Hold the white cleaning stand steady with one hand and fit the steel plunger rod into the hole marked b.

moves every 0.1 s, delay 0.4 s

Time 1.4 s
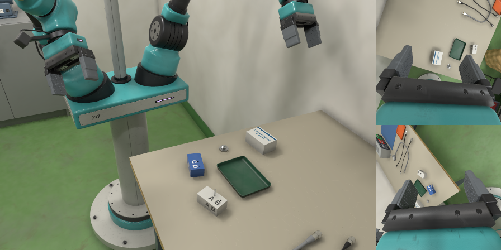C534 R436584413528573437414548517094 L584576461522578441421479442094

hold
R504499496499498500500 L498501498
R511498489497495499500 L494503495500502500500
R522496477493491498500 L488505489501504499500
R533493466490485498500 L482508483502505499500
R543492459487480498500 L477511478502506498500
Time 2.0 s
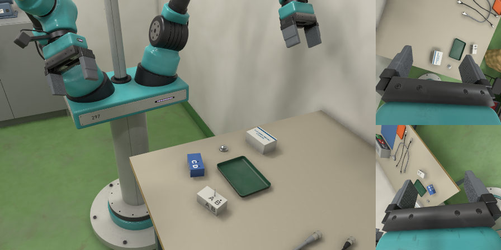C534 R436584413528573437414548517094 L584576460522578441421479442094

R548492457485478497500 L474512476502508498500
R551494460485476497500 L473513474501508498500
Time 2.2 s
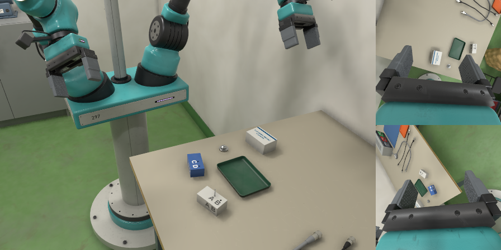C534 R439583410532570436414549511094 L582577459521578441420479444094

R550497463485475497500 L473513474501508498500
R549500467485475498500 L472514474502509498500
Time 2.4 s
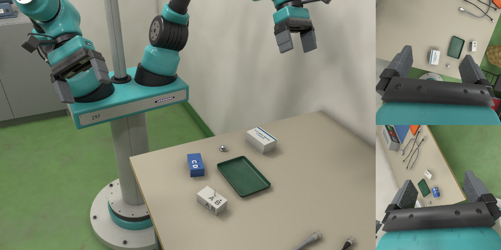C534 R447581402541565435414551496094 L578578455520579441418481447094

R547502471485475498500 L472514474502509499500
R545505476485475498500 L473515475502508499500
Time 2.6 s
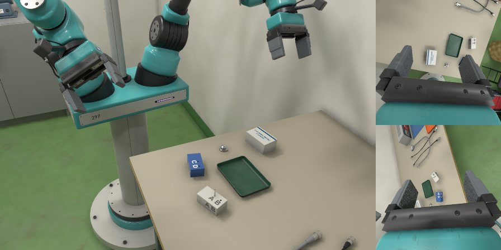C534 R458580393553557437417551476094 L572581449518579441414483452094

R543510480486474499500 L473516474502508498460
R540515485486474499500 L474516475502508498460
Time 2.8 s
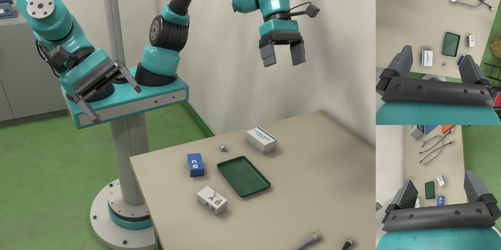C534 R468580385565549442424548456094 L566584444516579441411485457094

R536518489487475499500 L474516475502508498460
R533522492488475500500 L474516475502508498460
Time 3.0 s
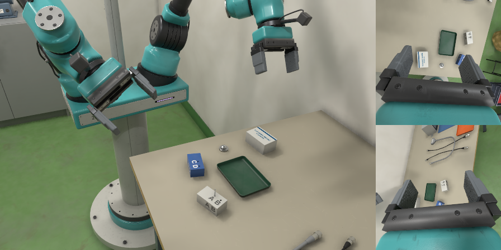C534 R478581379575543450434543438094 L560587438512580442408487462094

R530526495489475500500 L475517475501508499460
R526529498489475500500 L475518476501508499460
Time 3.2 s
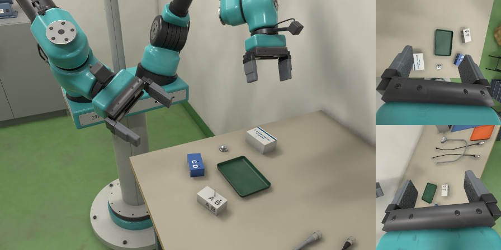C534 R488583375584538462448536422094 L554591432510581442406489468087

R522532500490475501500 L475519475502509498460
R517535503491475501500 L476520476502508498466
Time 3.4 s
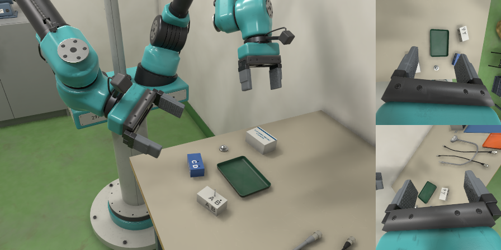C534 R495588373590535475464528411094 L549594427508582443404491473069

R513539505491475501500 L476520476502508498500
R509541506492475501500 L477521476502508498500
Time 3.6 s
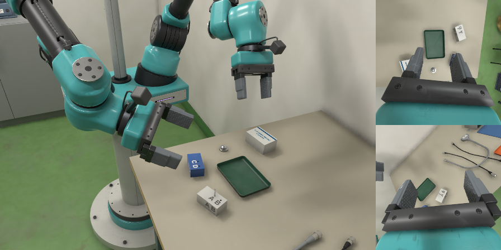C534 R502593372594533490482520404094 L543598422506582444403492479051

R506543507493475502500 L477522476502508498500
R501544508494475502500 L478523477502508498500
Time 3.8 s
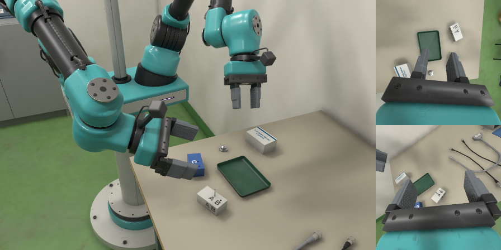C534 R506601372594534505501513401094 L538602416504583445401494485033

R497545509495475503500 L478524478502508498500
R495541508496477503500 L481523480501508499500
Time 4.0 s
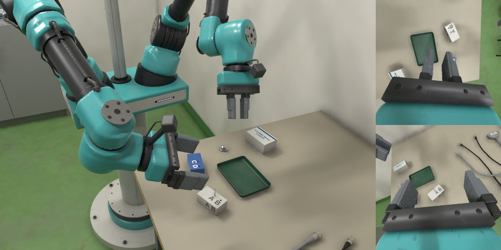C534 R508609373591536520519506402094 L533606411502584446400496491015

R494534507497481503500 L485520483501507499500
R494526505499487502500 L490514488501504499500
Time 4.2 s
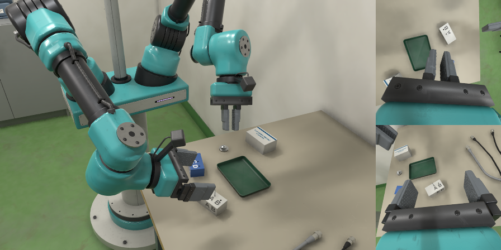C534 R509618375585539535537502407094 L528611406500585447400498497012

R495517503499491501500 L493509492501503499500
R497509501500495501500 L496505496
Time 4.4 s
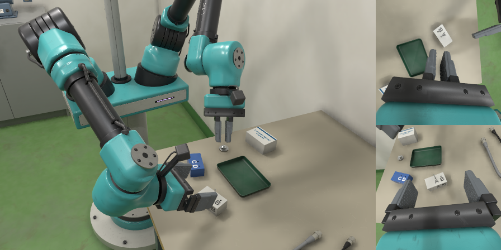C534 R508628377576542549554500416094 L523617401498586449400499503012

hold
R500501500 L500500500
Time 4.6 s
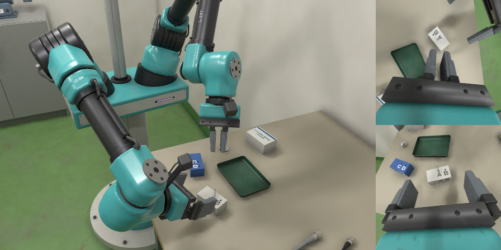C534 R507635378569545557564499423094 L520621398496586450400500507012

hold
hold
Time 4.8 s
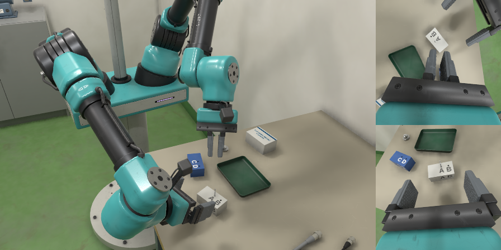C534 R506638379565545561569499427094 L519623397496587450400500509012

R501502501 L501501499
R503505502 L501503496
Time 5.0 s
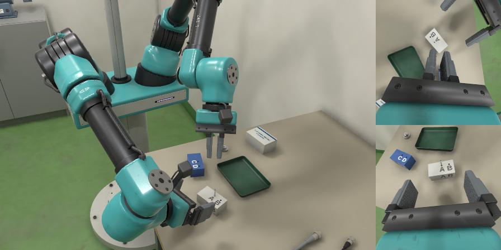C534 R506638379565545562569500428094 L519623396496587450400500509012

R507510504 L501507493
R510514507 L500511490
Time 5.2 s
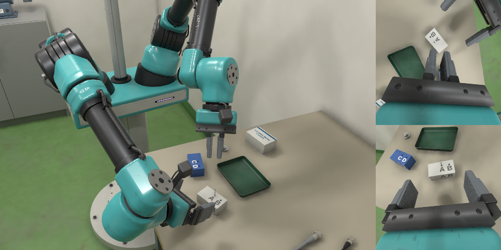C534 R506638379565545562569500428094 L519623396496587450400500509012

R512517509499499500500 L501514488
R513517510 L501513487
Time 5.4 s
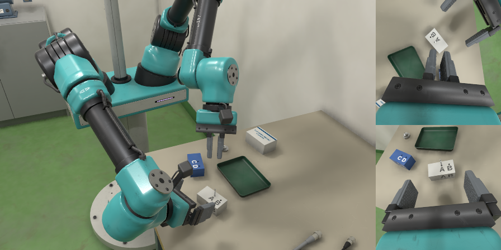C534 R506639379565545561569500427094 L519623396496587450400500509012

R512515510 L501514489
R509512508 L501514489499499500500
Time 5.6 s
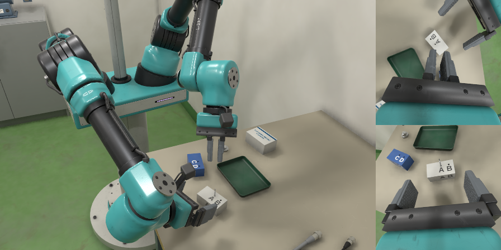C534 R508642380565545561569500427094 L519625394496587450400500509012

R507510506 L501515491
R505506504500500500460 L502514492
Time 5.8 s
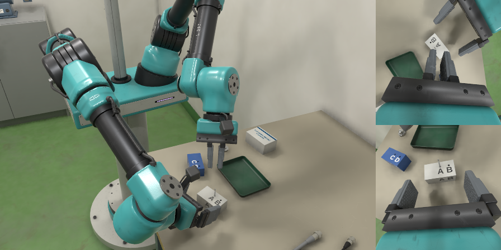C534 R511645382564546562569500428094 L519628392496587450400500509012

R502503502500500500460 L501513494
R500501501500500500460 L500511496500500501500
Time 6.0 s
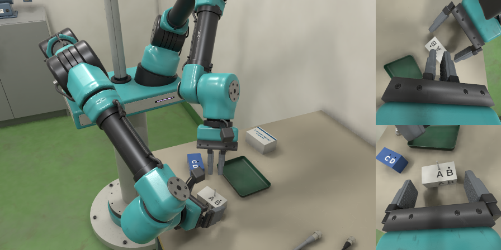C534 R513648384564546562569500428094 L519631389496587450400500509012

R500500501500500500460 L500508498
R500500500500500500460 L500505499
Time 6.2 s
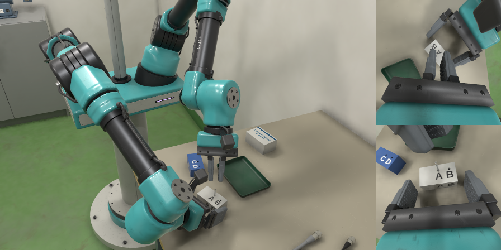C534 R514650385564546562569500428094 L520634387496586450400500509012

R500500500500500500490 L500503499
R500500500500500500490 L500501500
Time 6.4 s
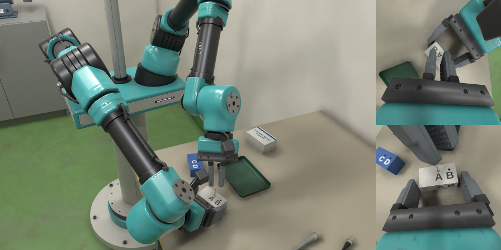C534 R515651386564546562569500428076 L520637386496586450400500509012

R500500500500500500490
hold
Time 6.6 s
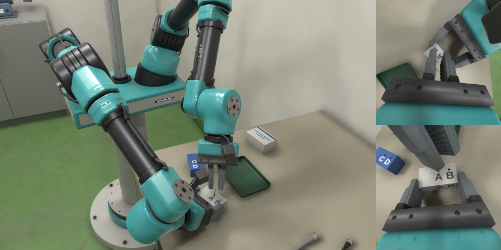C534 R515651386564546562569500428070 L520639386495586450400499509012

hold
hold
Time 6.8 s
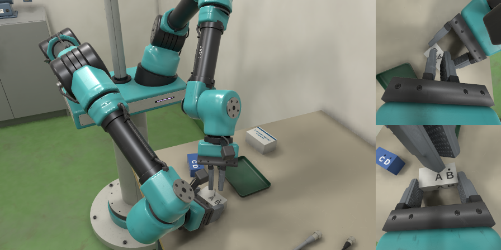C534 R515651386564546562569500428069 L520639386495586450400499509012

L500503500
L500506500
L500510500
L500511500
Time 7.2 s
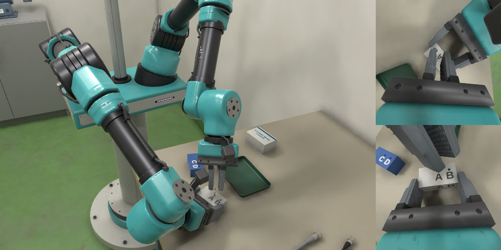C534 R515651386564546562569500428069 L520639386495586450400500509012

L500510500
L499507500
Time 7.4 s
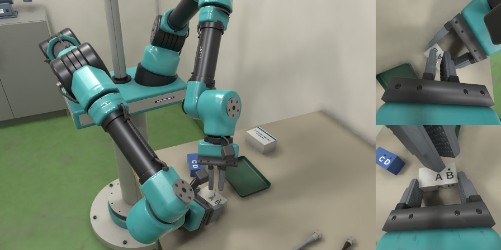C534 R515651386564546562569500428069 L520639386495586450400500509012

hold
hold
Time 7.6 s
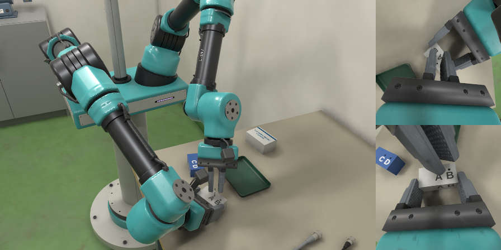C534 R515651386564546562569500428069 L520641386495586450400500509012

hold
L501500500500500500488
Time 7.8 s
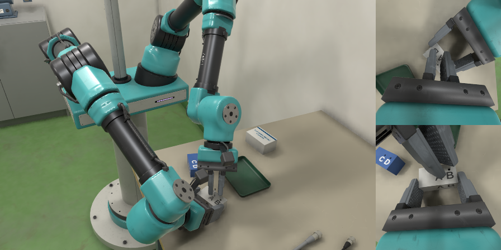C534 R515651386564546562569500428069 L520644386495586450400500509012

hold
L500500500
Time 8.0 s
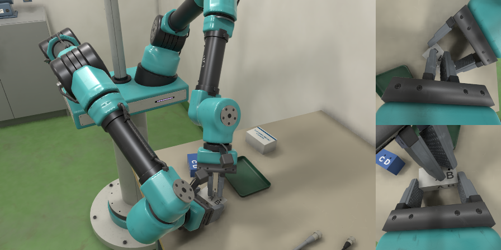C534 R515651386564546562569500428069 L520645386495586450400500509012

hold
hold
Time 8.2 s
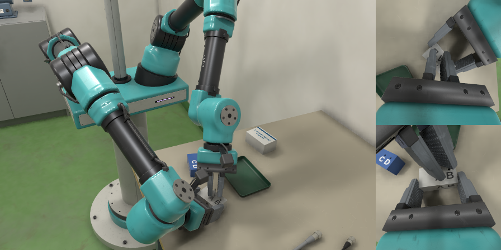C534 R515651386564546562569500428069 L520644386495586450400500509012

hold
L500497500
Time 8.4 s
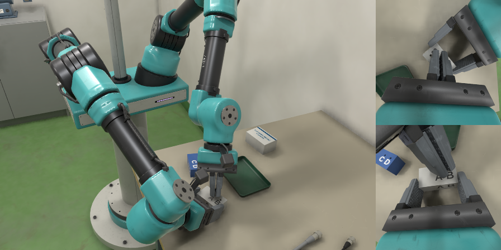C534 R515651386564546562569500428069 L520645386495586450400500509002

L500493500
L501488500
L501485500
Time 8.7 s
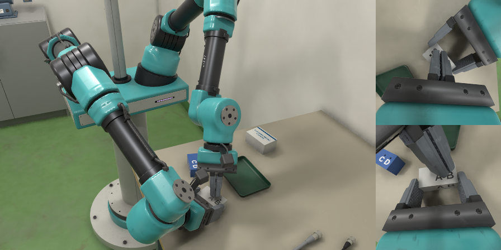C534 R515651386564546562569500428069 L520644386495586450400500509001

L500484500
L500486499
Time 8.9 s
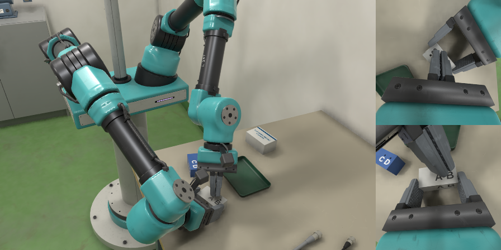C534 R515651386564546562569500428069 L520644386495586450400500509001

L502490497
L504494496
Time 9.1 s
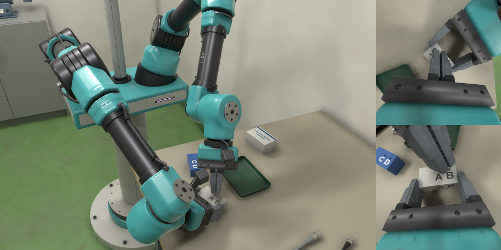C534 R515651386564546562569500428069 L520641386495586450400499509001

L506498494
L507501492
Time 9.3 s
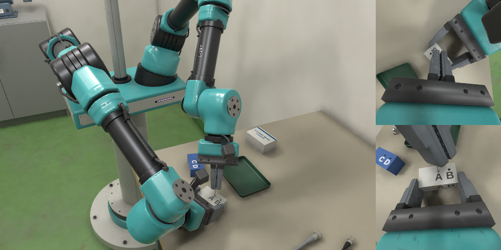C534 R515651386564546562569500428069 L520638386495586450400499509001

L506503493500500499500
L504504496
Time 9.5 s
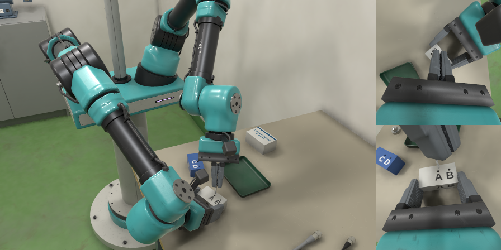C534 R515651386564546562569500428069 L521636385495586450400499509001

L502504498
L501503499
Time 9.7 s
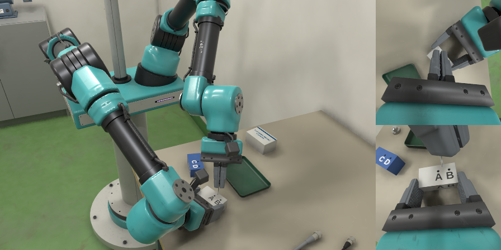C534 R515651386564546562569500428069 L522635384495586450400499509001

hold
hold
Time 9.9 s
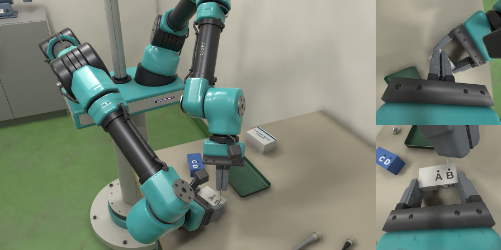C534 R515651386564546562569500428069 L523636383496586450400500509001

hold
L499501500
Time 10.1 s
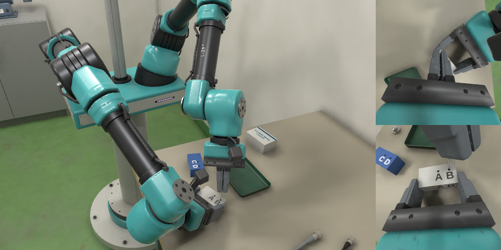C534 R515651386564546562569500428069 L523637382496586450400500509001

L499502500
L499503501
L500503501
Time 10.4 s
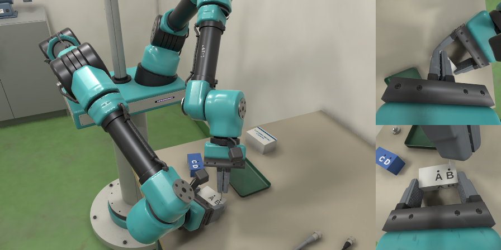C534 R515651386564546562569500428069 L523637382496586450400500509001

L500503500
L500504500
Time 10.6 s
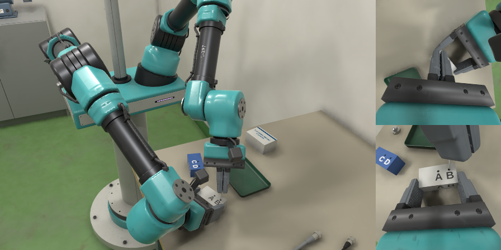C534 R515651386564546562569500428069 L523638382496586450400500509001

L500504500
L500505500
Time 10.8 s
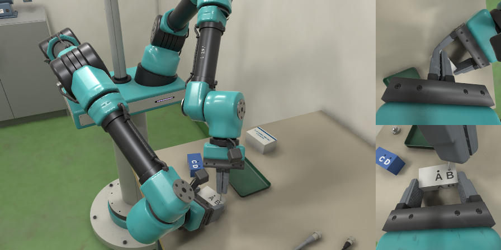C534 R515651386564546562569500428069 L523638382496586450400500509001

L500505500
L500506500
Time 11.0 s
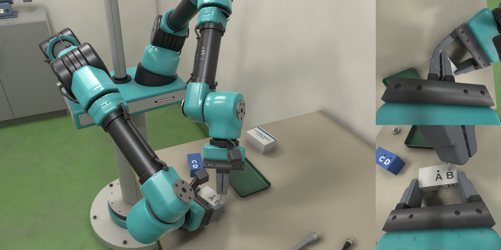C534 R515651386564546562569500428069 L523639382496586450400500509001

L500506500
L500506500
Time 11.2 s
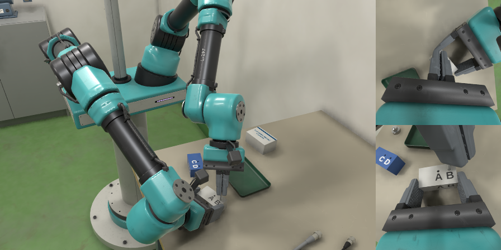C534 R515651386564546562569500428069 L523640382496586450400500509001

L500505500
L500505500
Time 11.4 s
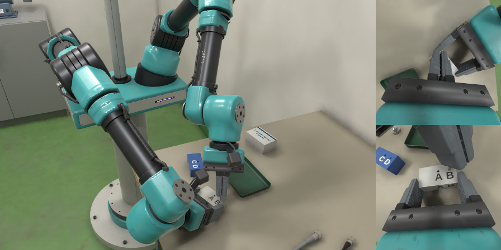C534 R515651386564546562569500428069 L523641382496586450400500509001

L500504500
L500503500
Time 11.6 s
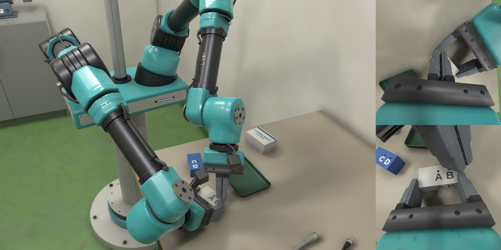C534 R515651386564546562569500428069 L523642382496586450400500509001

L500502500
hold
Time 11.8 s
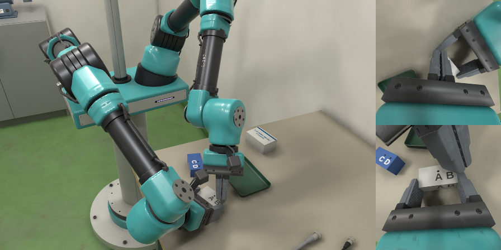C534 R515651386564546562569500428069 L523643382496586450400500509001

L500501500
hold
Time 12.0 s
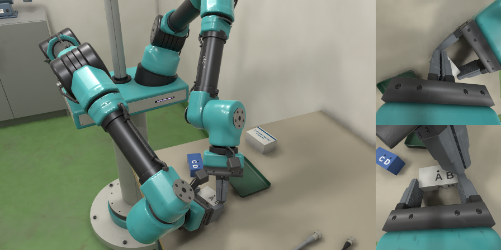C534 R515651386564546562569500428069 L523644382496586450400500509001

hold
L500501500500500500510
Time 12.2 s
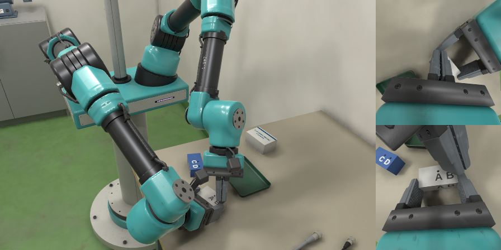C534 R515651386564546562569500428069 L523645382496586450400500509001

L500500500500500500508
L500500500
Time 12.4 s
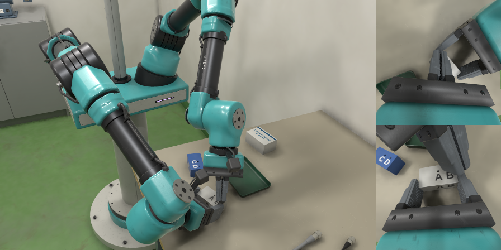C534 R515651386564546562569500428069 L523645382496586450400500509001

hold
hold
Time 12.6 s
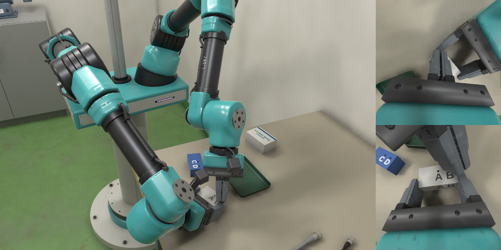C534 R515651386564546562569500428069 L523645382496586450400500509001

hold
R500500500500500500523 L500499500
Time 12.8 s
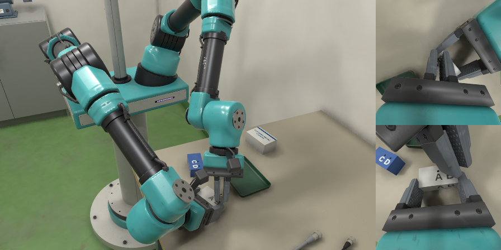C534 R515651386564546562569500428069 L523645382496586450400500509009

L500496500
L500492500
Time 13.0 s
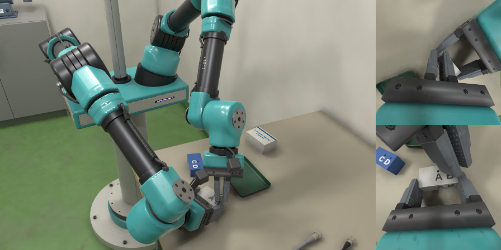C534 R515651386564546562569500428069 L523645382496586450400500509009

L500486501
R500500499 L501480503
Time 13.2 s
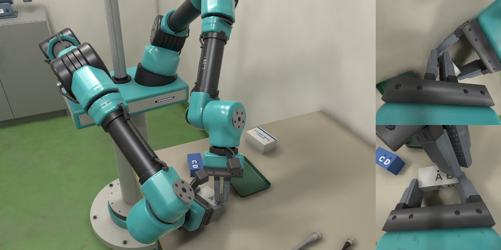C534 R515651386564546562569500428069 L523645382496586450400500509009

R497498497 L502474505
R494495495 L503470507501499500527
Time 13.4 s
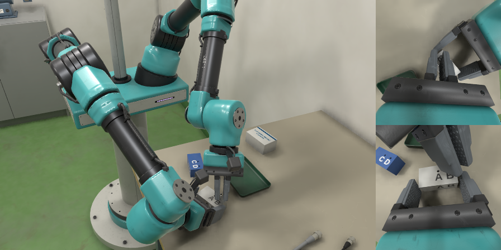C534 R515651386564546562569500428083 L523643382496586450400500509009

R490490490 L504468511
R486486486 L505470514500500500500
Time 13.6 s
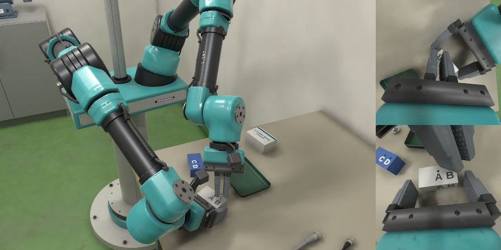C534 R515651386564546562569500428092 L523640383496586450400500509009

R482480482 L506471516
R480476481 L506473518
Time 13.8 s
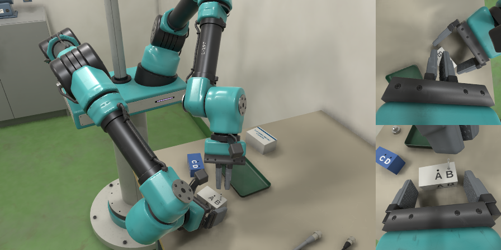C534 R514650385564546562569500428092 L524634384496586450400500509009

R482473482 L506476518
R486475485 L506481517
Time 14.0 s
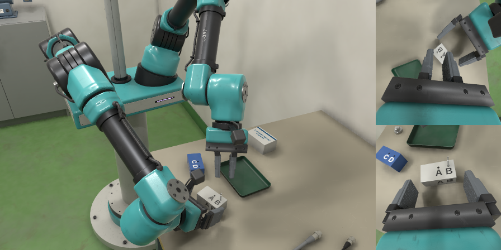C534 R511648382564546562569500428092 L525627387496586450400500508026

R490481490 L505486513
R494488495 L503491508
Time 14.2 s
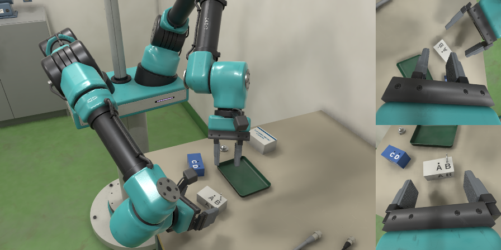C534 R507643378564546562569500428092 L526621390496586450400500508036

R497494498 L501496504
R499497499
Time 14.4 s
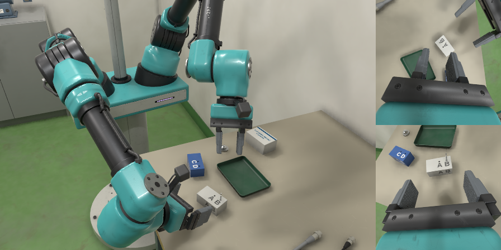C534 R504637375564546562569499428092 L527616394496586450400500508036

hold
hold
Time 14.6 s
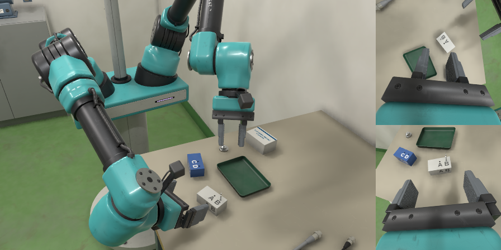C534 R501634373564546562569500428092 L528613397496586450400500508036

hold
hold
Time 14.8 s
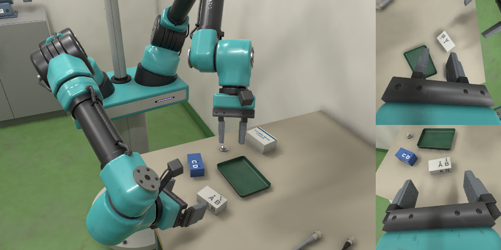C534 R501632373564546562569500428092 L528613397496586450400500508036

hold
hold
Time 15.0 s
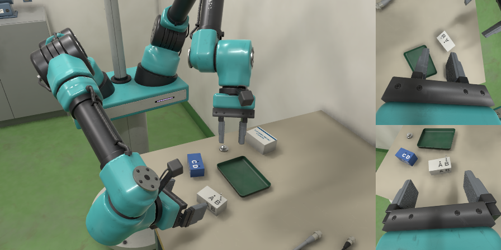C534 R501632373564546562569500428092 L528613397496586450400500508036

hold
hold
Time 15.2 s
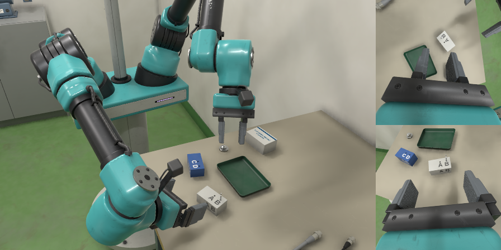C534 R501632373564546562569500428092 L528613397496586450400500508036

hold
hold
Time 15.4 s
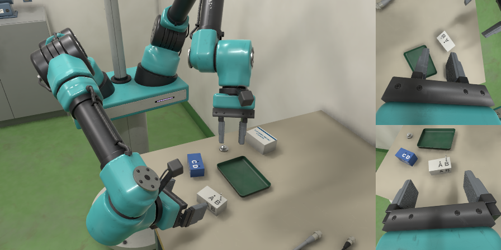C534 R501632373564546562569500428092 L528613397496586450400500508036

hold
hold
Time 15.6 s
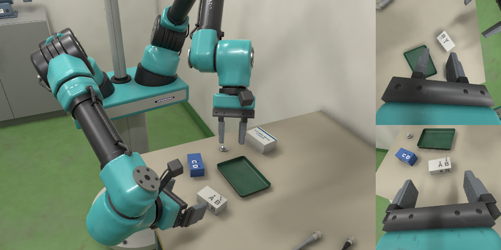C534 R501632373564546562569500428092 L528613397496586450400500508036

done
